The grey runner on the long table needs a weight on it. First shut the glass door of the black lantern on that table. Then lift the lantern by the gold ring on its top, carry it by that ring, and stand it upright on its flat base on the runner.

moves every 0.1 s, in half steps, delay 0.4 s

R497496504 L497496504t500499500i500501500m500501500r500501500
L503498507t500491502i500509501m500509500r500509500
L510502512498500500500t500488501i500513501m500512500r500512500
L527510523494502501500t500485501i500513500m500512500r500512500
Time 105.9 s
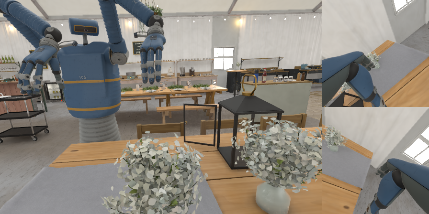C514 R354517451500600500493500400154t526483696i537667699m507668700r478668694e265395519 L486510449500600500507500600154t526517696i537333698m507332700r478331694e417381524

L545518536492502501500t500488500i500512500m500512500r500512500
L568528552488502502500t500488500i500512500m500512500r500512500
L588538566486502502500t500488500i500513500m500512500r500512500
R497498504 L599544574483502503500t500488500i500512500m500512500r500512500
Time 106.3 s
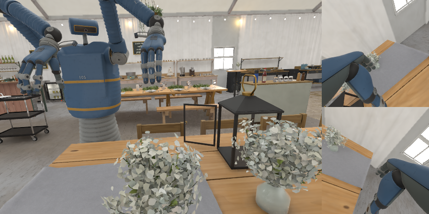C514 R354517451500600500493500400154t526483696i537667699m507668700r478668694e265395519 L487511450500600499508501600132t527504698i537347700m507344700r478344694e419381524

L604550579483504503500t500489500i500512500m500512500r500512500
L608550581483504503500t500490500i500512500m500512500r500512500
L608550581484504501500t500491500i500512500m500512500r500512500
L608550581484502501500t500491500i500512500m500512500r500512500
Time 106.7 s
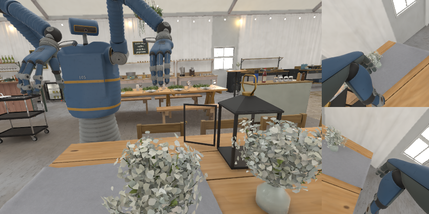C514 R355517451500600500493500400154t526483696i537667699m507668700r478668694e265395519 L499516458499600492509508599101t527488698i537364700m507360700r478360694e437381528

L608550579482502501500t500491500i500512500m500512500r500512500e650558546
L606554579482502501500t500491500i500510500m500512500r500512500e650568550
L604562579479502503500t500491500i500505500m500505500r500505500e647582545
L597574573477504502500t500491500i500503500m500505500r500505500e638604521
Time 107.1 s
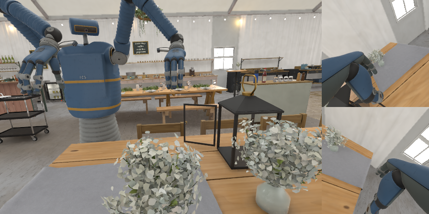C514 R355517451500600500493500400154t526483696i537667699m507668700r478668694e265395519 L517525469496598482512518598073t527476698i537379700m507376700r478376694e461385534

L590590566473504502500t500498500i500503500m500502500e640624524
L571608551469506503500t500490498i500508499m500506499e642640536
L545624532465506502500t500497500i500501500m500501500e636660533
L523624518465506502500t500488498i500504499m500503499e619662530
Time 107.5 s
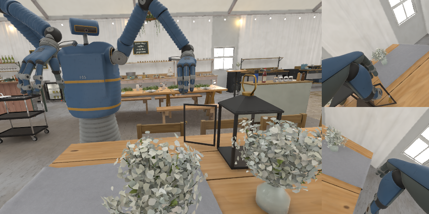C514 R355517451500600500493500400154t526483696i537667699m507668700r478668694e264395519 L534534480494596471513530595052t527465698i537389700m507386700r478386694e484396542

L507616507467504503500t500502501i500495501m500499501
L498590502473502502500
L494564499482500501500
L494536499488500500500i500499500m500499500
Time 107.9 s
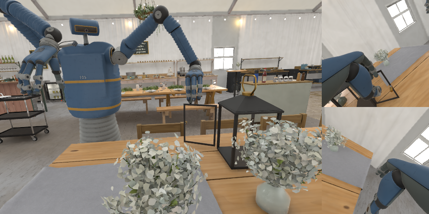C514 R355517451500600500493500400154t526483696i537667699m507668700r478668694e264395519 L543552485490589455517546587040t527458697i537393699m507390699r478388694e505418547

L496516501
Lt500501500
hold
hold
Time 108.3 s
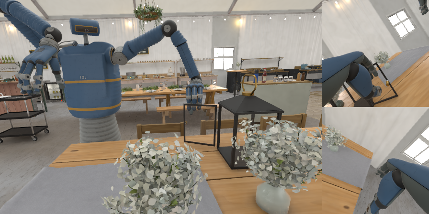C514 R355517451500600500493500400154t526483696i537667699m507668700r478668694e264395519 L543564484488582444517557580045t527460698i537389700m507389700r478388694e515434552

hold
hold
L495494503
L495492503
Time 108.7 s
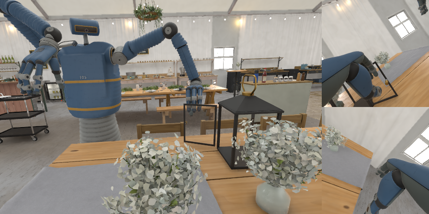C514 R354517451500600500493500400154t526483696i537667699m507668700r478668694e264395519 L543565484488582443517558580046t527461698i537389700m507389700r478388694e515436553

L495492503
hold
hold
L492496497
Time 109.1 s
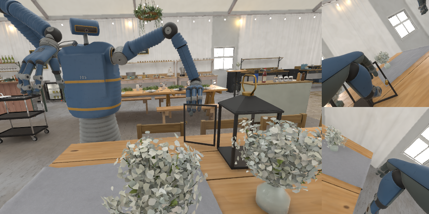C514 R354517451500600500493500400154t526483696i537667699m507668700r478668694e264395519 L543565484488582444517558580046t527461698i537389700m507389700r478388694e515435553

L488496488
L478496472500498500500
L469494458500496500500
L457494442500486500500
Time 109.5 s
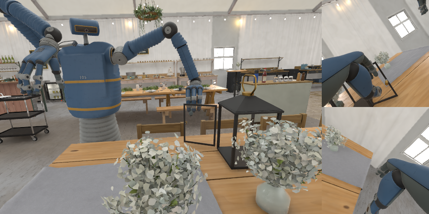C514 R354517451500600500493500400154t526483696i537667699m507668700r478668694e264395519 L543565484488582444517558580046t527461698i537389700m507389700r478388694e515435553

L447494432500476500500
L439494417500466500500e487474494
L439494406500462498500e489476496
L442496397500458498500
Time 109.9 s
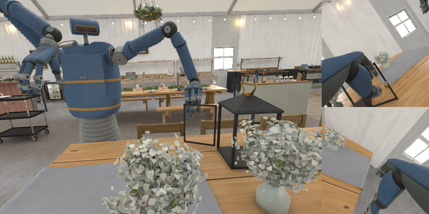C514 R354517451500600500493500400154t526483696i537667699m507668700r478668694e264395519 L539565478489582443515558580046t527461698i537389700m507389700r478388694e514433551

L452496390500456500500
L464496386500456500500
L477496383500454500500
L491496383500454500500
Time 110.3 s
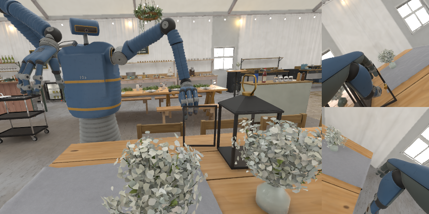C514 R354517451500600500493500400154t526483696i537667699m507668700r478668694e264395519 L531565463501582442499558582046t527461698i537389700m507389700r478388694e511428550

L506496383500454500500
L523496386500454500500
L536494393498456500500
L544494406498458500500
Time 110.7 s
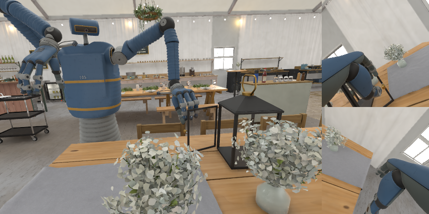C514 R354517451500600500493500400154t526483696i537667699m507668700r478668694e265395519 L528566445516582445478557579046t527461698i537389700m507389700r478388694e510429546

L548494421498462500500
L550494433498466498500
L552494446498470498500
L550494456498472498500
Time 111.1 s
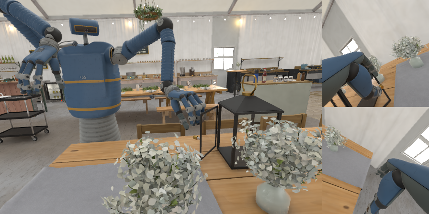C514 R354517450500600500493500400154t526483696i537667699m507668700r478668694e265395519 L534566427528582451459557571046t527461698i537389700m507389700r478389694e505433535

L547494463498474498500
L543494471498478498500e475530455
L538492478498482498500
L535492484498484498500
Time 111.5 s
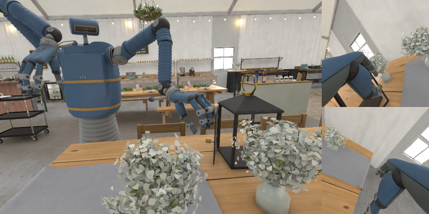C514 R354517451500600500493500400154t526483696i537667699m507668700r478668694e265395519 L542566418536583457446556563046t527461698i537389700m507389700r478389694e499436525

L533492487498486498500
L528494491498488498500
L522494492498490498500
L515494494
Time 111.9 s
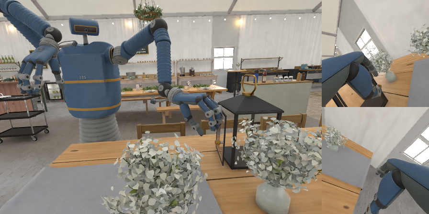C514 R354517451500600500493500400154t526483696i537667699m507668700r478668694e265395519 L549566413541582461440557556046t527461698i537389700m507389700r478389694e496438519

hold
hold
hold
hold
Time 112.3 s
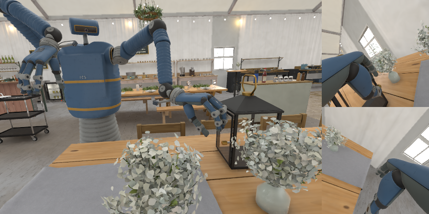C514 R354517451500600500493500400154t526483696i537667699m507668700r478668694e265395519 L553566412543582463437557553046t527461698i537389700m507389700r478389694e495439517

hold
hold
L499494504
L501492504
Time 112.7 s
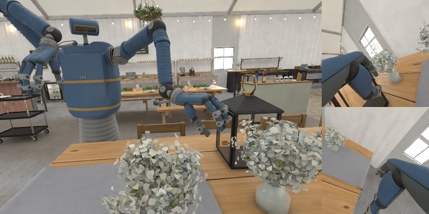C514 R354517451500600500493500400154t526483696i537667699m507668700r478668694e264395519 L554566411544582463437557552046t527461698i537389700m507389700r478389694e494440516

hold
hold
L499494504r499498500
hold
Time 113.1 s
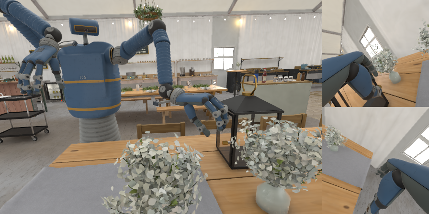C514 R354517451500600500493500400154t526483696i537667699m507668700r478668694e264395519 L554566411544582463437558552046t527461698i537389700m507389700r478389694e494440516

hold
L497486504500498500500
L495474503500496502500r499497501
L489448504502494502500
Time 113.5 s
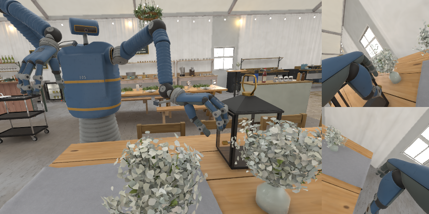C514 R354517451500600500493500400154t526483696i537667699m507668700r478668694e264395519 L554566411544582463437558552046t527461698i537389700m507389700r478390693e494440517

L483424503501490504500
L485396506503484507500
L490376509503478509500r500499500e467418513
L506362515504472511500r501501500
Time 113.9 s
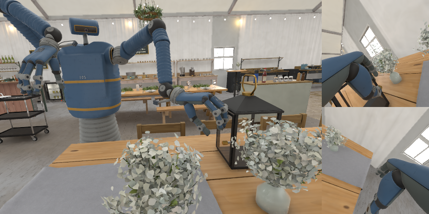C514 R355517451500600500493500400154t526483696i537667699m507668700r478668694e265395519 L554563412544582464436557551046t527461698i537389700m507389700r478389694e494438517

L521358522506468513500
L532358528508464515500
L535358530508464515500e459428517
L539358531506462515500e465442516
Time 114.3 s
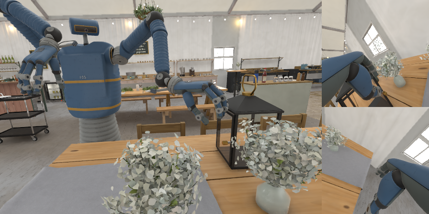C514 R354517451500600500493500400154t526483696i537667699m507668700r478668694e264395519 L553547413544584469429554545046t527461698i537389700m507389700r477387694e490424521

L543360532506462513500e473458514
L554364531506460513500e485476508
L562370529508460514500
L581390524508462515500
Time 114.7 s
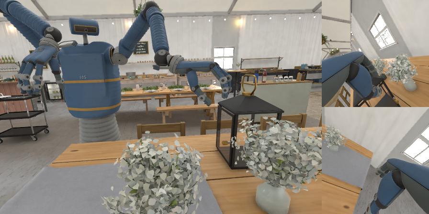C514 R354518451500600500493500400154t526483696i537667699m507668700r478668694e265395519 L558527418541589480417546532046t527461698i537389700m507389700r478388694e485410526

L596414518506464513500
L603444513504470511500
L598466508503478507500
L578482507500484502500
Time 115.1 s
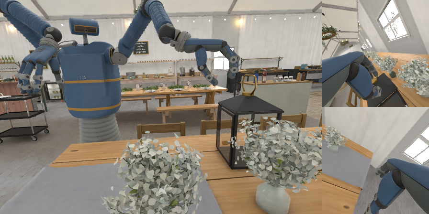C514 R354517451500600500493500400154t526483696i537667699m507668700r478668694e265395519 L568507422536593492408537514046t527461698i537389700m507389700r478388694e484406529

L554488505498490500500
L527490507
L509490506499498496500
hold
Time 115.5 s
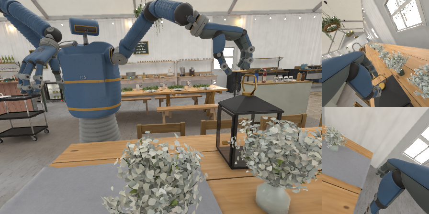C514 R355518450500600500493500400154t526483696i537667699m507668700r478668694e265395519 L584501423530595500405530502046t527461698i537389700m507389700r478388694e488415525

hold
hold
L499496504
Li500499500
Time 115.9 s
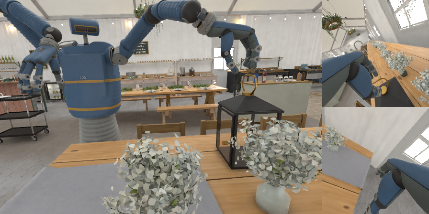C514 R354517451500600500493500400154t526483696i537667699m507668700r478668694e264395519 L587501424530595500405530499046t527461698i537389700m507389700r478388694e489418524

Lt524490500i501484501m500492502r500499500
Lt562462488i503445496m499459506r499481503
Lt578431464i507408475m499410494r496437498
Lt555411440i508413461m500394471r494413483
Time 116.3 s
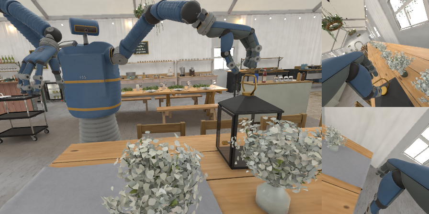C514 R355517451500600500493500400154t526483696i537667699m507668700r478668694e264395519 L588501424531595501405531499046t527461698i537389700m507389700r478388694e488418524

Lt501410432m502420461r493410458
Lt479441453i503480483m502467477
Lt485478484i501490490m501486487r499482485
Lt496497499i500507504m500500499r500502502
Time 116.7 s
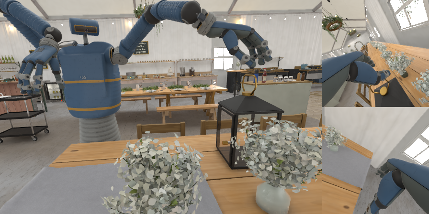C514 R354517451500600500493500400154t526483696i537667699m507668700r478668694e264395519 L588501424531595500405531499070t614393663i544297678m506297695r474324692e488418523

Lt504504503i497544520m500529516r502520515
Lt503505504i496574515m500572523r504552522
Lt507507504i496571496m500582505r505575510
Lt508507503i498545489m500562491r504572493
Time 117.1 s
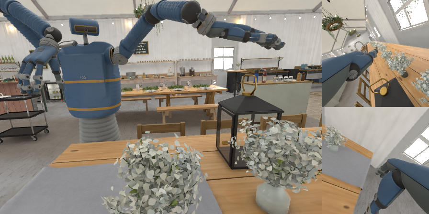C514 R354517451500600500493500400154t526483696i537667699m507668700r478668694e264395519 L588501424531595500405531499044t597337620i546275659m508260668r470273660e488418524

Lt506504501m500529491r502540489
Lt502503503i500507498m500513495
Lr500505497
L495496503
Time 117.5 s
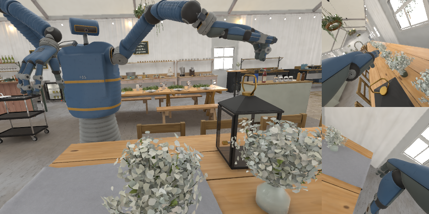C514 R354517451500600500493500400154t526483696i537667699m507668700r478668694e264395519 L588501424531595500405531499000t604345625i541363669m508351682r476356677e488418524

L497502504
L501512504r500501500
L510532504
L515554505
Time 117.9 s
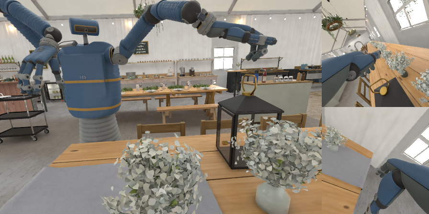C514 R354517451500600500493500400154t526483696i537667699m507668700r478668694e264395519 L588501424531595500405531499000t606347627i541370667m508364677r476372670e488418524

L524574504
L528588505
L528592505
L526590504
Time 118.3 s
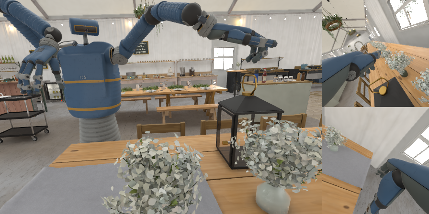C514 R354517451500600500493500400154t526483696i537667699m507668700r478668694e264395519 L589504424531595501405531499000t606347627i541370667m508364677r476374669e489419523

L521580506
L519566507
L513550506
L507534505
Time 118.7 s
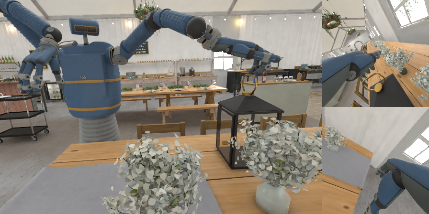C514 R355517451500600500493500400154t526483696i537667699m507668700r478668694e264395519 L594520423530595501405530499000t606347628i541370667m508364677r476374669e491429519

L503518505
hold
hold
hold
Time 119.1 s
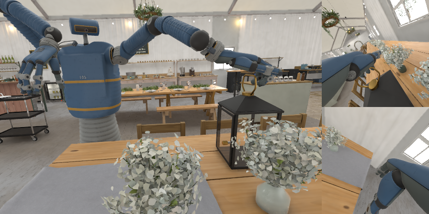C514 R354517451500600500493500400154t526483696i537667699m507668700r478668694e264395519 L597530424531595501405531499000t606347628i541370667m508364677r476374669e493436516

hold
hold
L495494505
L493494505
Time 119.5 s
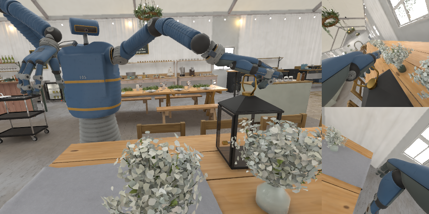C514 R354517451500600500493500400154t526483696i537667699m507668700r478668694e264395519 L598531424531595500405531499000t606347628i541370667m508364677r476374669e493437516

hold
hold
hold
hold
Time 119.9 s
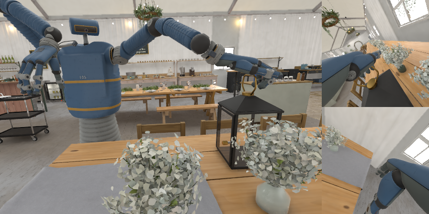C514 R354517451500600500493500400154t526483696i537667699m507668700r478668694e264395519 L598531424531595500405531499000t606347628i541370667m508364677r476374669e493437516

Li499521489m501523488r501522488
L495494505
Li499519488m500522487r501520487
Li499516486m500518484r501516485
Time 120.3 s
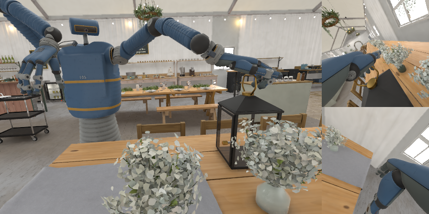C514 R354517451500600500493500400154t526483696i537667699m507668700r478668694e264395519 L597531424531595500405531499000t606347628i541370667m508364677r476374669e493437516

Li500514485m500516484r501515484
Li500512484m500514483r501512483
Li500509484m500511482r500509483
Li500510484m500511482r500510482
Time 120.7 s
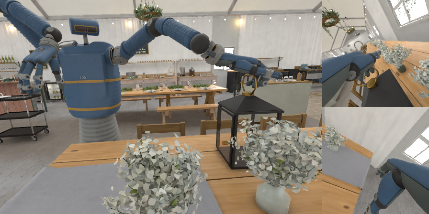C514 R354517451500600500493500400154t526483696i537667699m507668700r478668694e264395519 L597531424531595500405531499000t606347628i540397651m509395659r478402651e493437516

Li500510483m500511481r500510482
Li500510483m500510480r500509481
Li500501499m500501499r500500499
Li500500501m500499501r500500501
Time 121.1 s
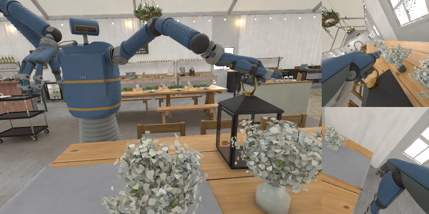C514 R354517451500600500493500400154t526483696i537667699m507668700r478668694e264395519 L597531424531595500405531499000t606347628i540412628m509412634r478417627e493437516

Lt497499499i500500501m500499501r500500501
Lt496498499i500499500m500499500r500499500
Lt494497499i500499500m500499500r500499500
Lt492496498i500499500m500499500r500499500
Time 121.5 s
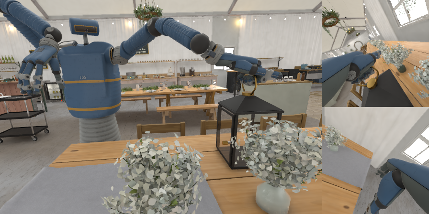C514 R354517451500600500493500400154t526483696i537667699m507668700r478668694e264395519 L597531424531595500405531499000t606347628i540419619m509418624r478423617e493437516

Lr500499500
Lt494497498i500500499m500500499r500500499
Lt495498499i500500499m500500499
Li500500499m500500499
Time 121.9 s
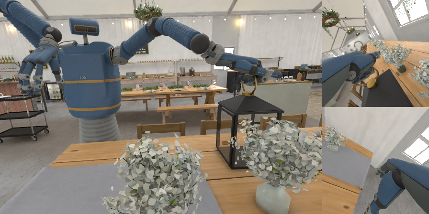C514 R354517451500600500493500400154t526483696i537667699m507668700r478668694e264395519 L597531424531595500405531499000t600345626i540418618m509418622r478423616e493437516

Li500500499m500500499r500500499
Lt498500500i500500499m500500499
Li500500499m500500499r500500499
Li500500499m500500499r500500499
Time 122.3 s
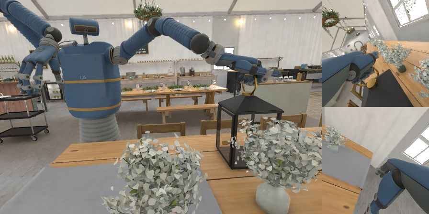C514 R354517451500600500493500400154t526483696i537667699m507668700r478668694e264395519 L597531424531595500405531499000t592341624i540418617m509417621r478423615e493437516

Li500500499m500500499
Li500500499m500500499r500500499
Li500500499m500500499
Lm500500499r500500499
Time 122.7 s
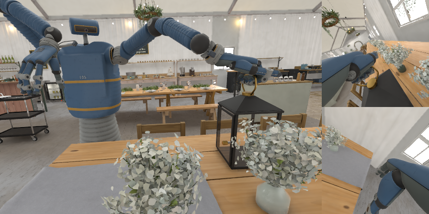C514 R354517451500600500493500400154t526483696i537667699m507668700r478668694e264395519 L597531424531595500405531499000t590341624i540418616m509417620r478423614e493437516

L495488505i500500499m500500499r500500499
L495480505m500500499
L489472506m500500499r500500499
L481466505e486502485
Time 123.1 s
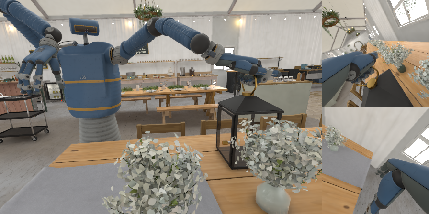C514 R354517451500600500493500400154t526483696i537667699m507668700r478668694e264395519 L597531424531595500405531499000t590341624i540418615m509417619r478422613e493437516

L475460506i500500501m500500501r500500501
L475448504
L477436502
L483428503r500500501
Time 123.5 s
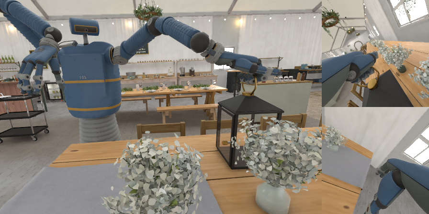C514 R355518450500600500493500400154t526483696i537667699m507668700r478668694e264395519 L597530424531595500405531499000t590341624i540418614m509417618r478422612e492435517

L487418504i501500500
L489430506
L493446505
Li500500496m500500498r500500495
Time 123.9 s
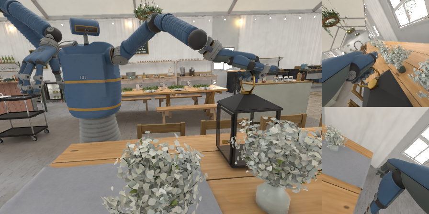C514 R355518450500600500493500400154t526483696i537667699m507668700r478668694e264395519 L595526424531595499405531499000t590341624i540419616m509418619r478423614e491430518

hold
hold
L493480505m500500498
hold
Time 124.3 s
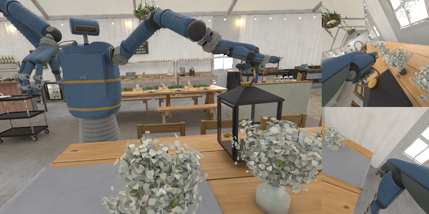C514 R354517451500600500493500400154t526483696i537667699m507668700r478668694e264395519 L594518424530595499405530499000t590341624i541419616m509418619r478423615e491427520

hold
L486480508i500500498m500500499r500500498
L483482507504500501500
L470482509m500500499
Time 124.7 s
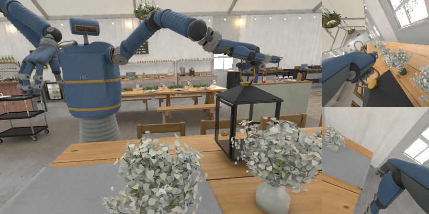C514 R355518450500600500493500400154t526483696i537667699m507668700r478668694e264395519 L594518423531595500405531499000t590341624i541419614m509419616r478423612e491426520

L460482509504502501500m500500499
L445482513502504498500
L433480515502504498500m500500499
L418482517502506500500m500500499
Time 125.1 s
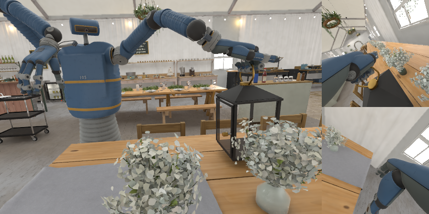C514 R355517451500600500493500400154t526483696i537667699m507668700r478668694e264395519 L593518424531595500405531499000t590341624i541419614m509419615r478423612e491425520

L406482517504506501500
L392484514504508503500m500500499
L380484514506508503500e465464492
L368484512506508503500m500500499
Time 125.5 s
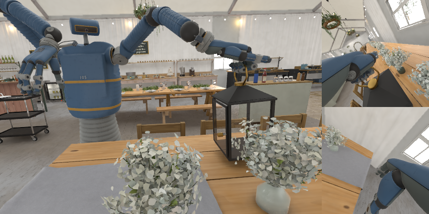C514 R354517451500600500493500400154t526483696i537667699m507668700r478668694e264395519 L584518425532595499405532501000t590341624i541420614m509420615r478423612e489418523

L356482512506508503500m500500499
L348482511506508503500i500500498
L344484508506510503500m500500499
L343484506506510503500m500500499
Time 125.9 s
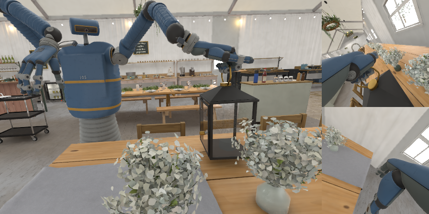C514 R355517451500600500493500400154t526483696i537667699m507668700r478668694e264395519 L567518427532595497405532506000t590341624i541420613m509420614r478424612e484409526

L343486502506510503500i500500498
L342486500506510503500m500500499
L342486498506510503500m500500499
L343484496504510503500i500500498
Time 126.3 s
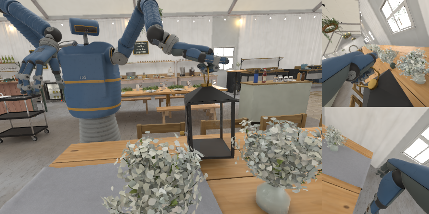C514 R354517451500600500493500400154t526483696i537667699m507668700r478668694e264395519 L544517427532595495406532511000t590341624i540420613m509420613r478424612e475400527

L343484496504512503500m500500499
L341486495506512503500m500500499
L343486496506512503500i500500498
L343486496505510505500m500500499
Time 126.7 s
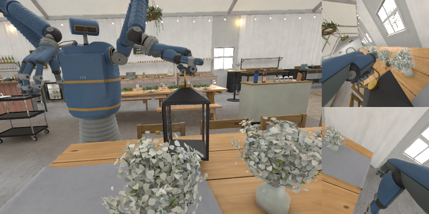C514 R354517451500600500493500400154t526483696i537667699m507668700r478668694e264395519 L523517427532595494407532516000t590341624i540421613m509420612r478424612e468396526

L343486496503510505500
L343486492504510503500m500500499
L346488486504512503500m500500499
L352488477506512503500
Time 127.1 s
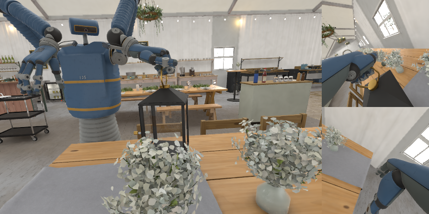C514 R354517451500600500493500400154t526483696i537667699m507668700r478668694e265395519 L496517425531595492408533523000t590341624i540421612m509421611r478424611e455391523

L360488466506512503500m500500499
L370486454504512503500m500500499
L376488444504512503500i500500498m500500499
L386486432502512502500m500500499
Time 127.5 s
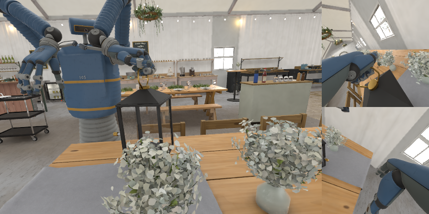C514 R354517451500600500493500400154t526483696i537667699m507668700r478668694e265395519 L473517423531595490410532528000t590341624i540421612m509421610r478424612e443389519

L391486423502512502500m500500499
L400486410502512502500m500500499r500500498
L407486401501512504500i500500498m500500499
L416488395502512502500m500500499
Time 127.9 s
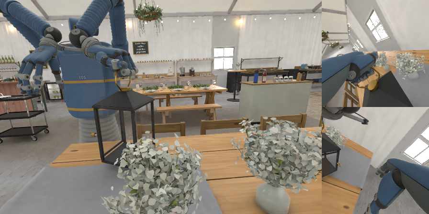C514 R354517451500600500493500400154t526483696i537667699m507668700r478668694e265395519 L454517414530595489411532534000t590341624i540422611m509421609r478424611e433392513

L427490394500512502500m500500499e452574435
L436494398498512502500m500500499e454576437
L443498407498512502500m500500499
L453504419m500500499
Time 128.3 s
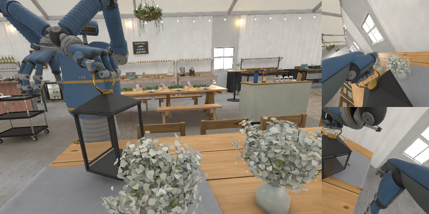C514 R354517450500600500493500400154t526483696i537667699m507668700r478668694e265395519 L439518398529595489413531539000t590341624i540422611m509421608r478424611e425399505

L459508430498508500500m500500499
L467512442498508500500m500500499
L472514453i500500499m500500499r500500498
L480514464498506500500
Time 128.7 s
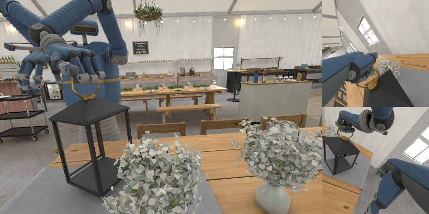C514 R354518450500600500493500400154t526483696i537667699m507668700r478668694e265395519 L431519384528595488415530543000t590341624i540422610m509421607r478424611e419406499

L486512475m500500499
L492508486
L499504496m500500499
L504500499
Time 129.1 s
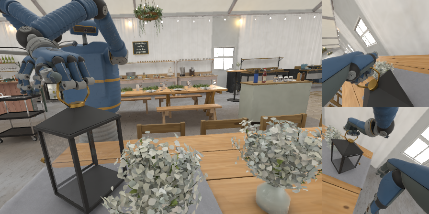C514 R354518450500600500493500400154t526483696i537667699m507668700r478668694e265395519 L425525373527595487416530546000t590341624i540423610m509421606r478424610e414417492

L508498499m500500499
L511498498r500500499
L511498496m500500499r500500499
L509500497
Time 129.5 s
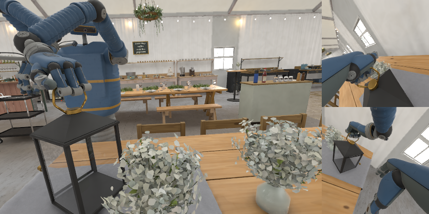C514 R354518450500600500493500400154t526483696i537667699m507668700r478668694e265395519 L424528371527595486417530546000t590341624i540423610m509421605r478425610e413420491

L506500501m500500499
Li500500499m500500499r500500499
Li500500499m500500499r500500499
L500498502m500500499
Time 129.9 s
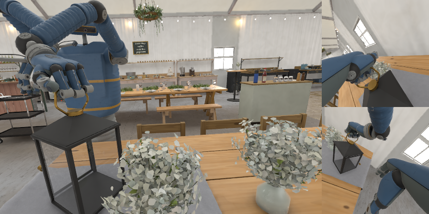C514 R354517451500600500493500400154t526483696i537667699m507668700r478668694e265395519 L426529370527595486417530546000t590341624i540423610m509421605r478425610e414421490

Li500500499m500500499r500500499
Li500500499m500500499
L497496504i500500499m500500499r500500499
L497484506502500500500i500500499m500500499
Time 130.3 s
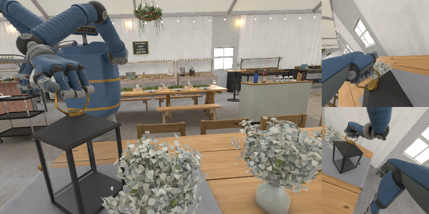C514 R354517451500600500493500400154t526483696i537667699m507668700r478668694e265395519 L427530370527595486417531546000t590341624i540423609m509421604r478425609e415422489

Li500500499m500500499r500500499
hold
Li500500499m500500499
L497484508502500500500r500500499
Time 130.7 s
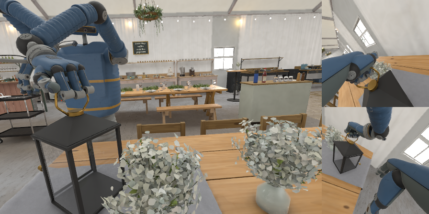C514 R354517451500600500493500400154t526483696i537667699m507668700r478668694e266395519 L427530370527595486417531546000t590341624i540423608m509422603r478425608e415422489

Lm500500499
L497484506i500500499
hold
L497484506502500500500m500500499
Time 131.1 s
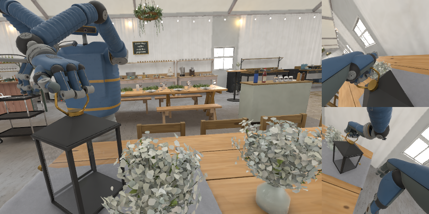C514 R354518450500600500493500400154t526483696i537667699m507668700r478668694e265395519 L427530370527595486417530547000t590341624i540424608m509422602r478425608e415422489

hold
hold
Lm500500499
hold
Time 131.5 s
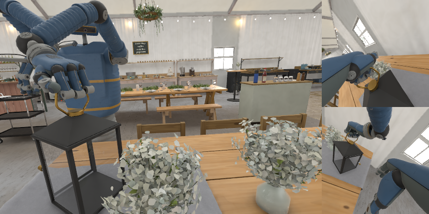C514 R354517450500600500493500400154t526483696i537667699m507668700r478668694e265395519 L427530370526596487417529547000t590341624i540424607m509422602r478425608e415422490

L497496506498500500500t501500500i500500503m500501504r500500503
Lt507502501i499492527m500497529r500492527
Lt512505502i500469550m500471563r499465553
Lt513506502i502448551m500450563r499457549
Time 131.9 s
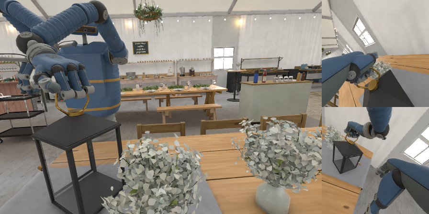C514 R354517450500600500493500400154t526483696i537667699m507668700r478668694e265395519 L427529370526596487417529547000t590341624i540424607m509422602r478425608e416422490

Lt510504502i502454529r498463527
L500504502502500500500t505502501i500477509m500476512r499483508
Li500494501m500485504r499489504
hold
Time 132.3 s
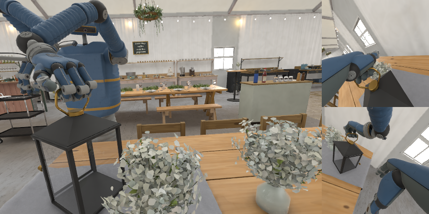C514 R354517451500600500493500400154t526483696i537667699m507668700r478668694e265395519 L427528370527595486417530546000t601346626i541395659m509397664r478396660e415421490

L495492505
L493490505496500499500r500499500
L489474504
L480448509
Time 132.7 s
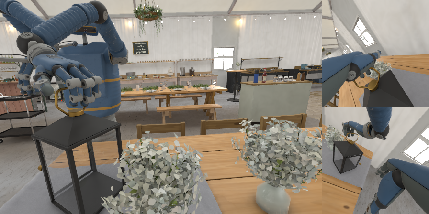C514 R355518450500600500493500400154t526483696i537667699m507668700r478668694e266395519 L427530370526596487417530547000t606347627i541371667m509367677r476375669e415422489

L473416514
L466390521
L466372523
L468364521
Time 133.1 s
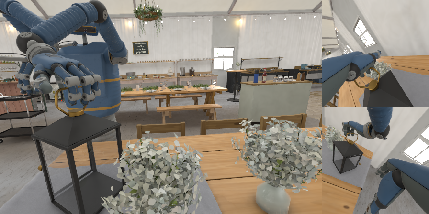C514 R354517451500600500493500400154t526483696i537667699m507668700r478668694e265395519 L426527370527595485417531546000t606348627i541371667m509365677r476374669e415420490

L477362516
L484370511
L488388508e488482512
L493416507e487494506
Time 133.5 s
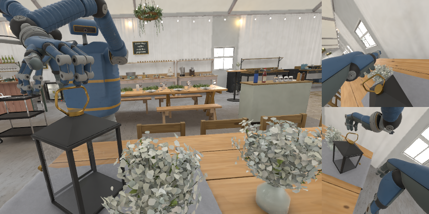C514 R354517451500600500493500400154t526483696i537667699m507668700r478668694e265395519 L421509373527595484417531546000t606348627i541371667m509365677r476374669e414411496

L493442505
hold
hold
hold
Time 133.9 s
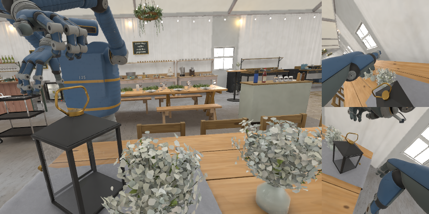C514 R354517451500600500493500400154t526483696i537667699m507668700r478668694e266395519 L419493374527595485417531546000t606348627i541371667m509365677r476374669e415405500

hold
hold
hold
L499496504
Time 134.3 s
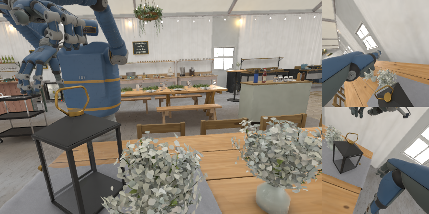C514 R354517451500600500493500400154t526483696i537667699m507668700r478668694e265395519 L419488374526595485417530546000t606348627i541371667m509365677r476374669e414403501

hold
hold
hold
hold
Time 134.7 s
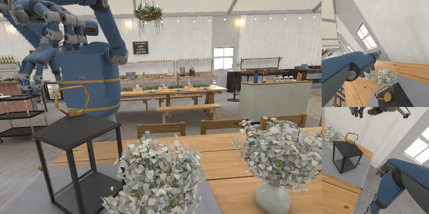C514 R354517451500600500493500400154t526483696i537667699m507668700r478668694e265395519 L419488374527595485417530546000t606348627i541371667m509365677r476374669e414403501

hold
hold
hold
hold
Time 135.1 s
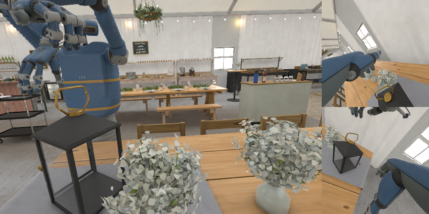C514 R354517451500600500493500400154t526483696i537667699m507668700r478668694e265395519 L419488374527595485417530546000t606348627i541371667m509365677r476374669e414403501

hold
hold
hold
hold
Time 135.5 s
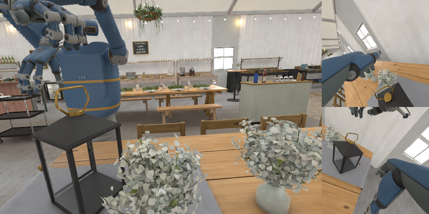C514 R354517451500600500493500400154t526483696i537667699m507668700r478668694e265395519 L419488374527595485417530546000t606348627i541371667m509365677r476374669e414403501

hold
hold
hold
hold
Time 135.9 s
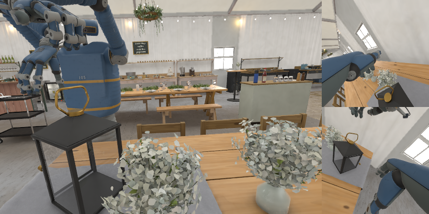C514 R354517451500600500493500400154t526483696i537667699m507668700r478668694e265395519 L419488374527595485417530546000t606348627i541371667m509365677r476374669e414403501

hold
hold
hold
hold
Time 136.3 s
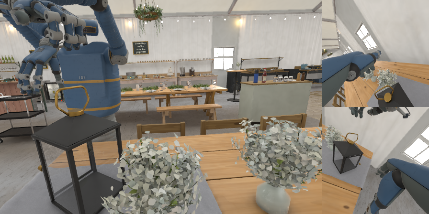C514 R354517451500600500493500400154t526483696i537667699m507668700r478668694e265395519 L419488374527595485417530546000t606348627i541371667m509365677r476374669e414403501

done
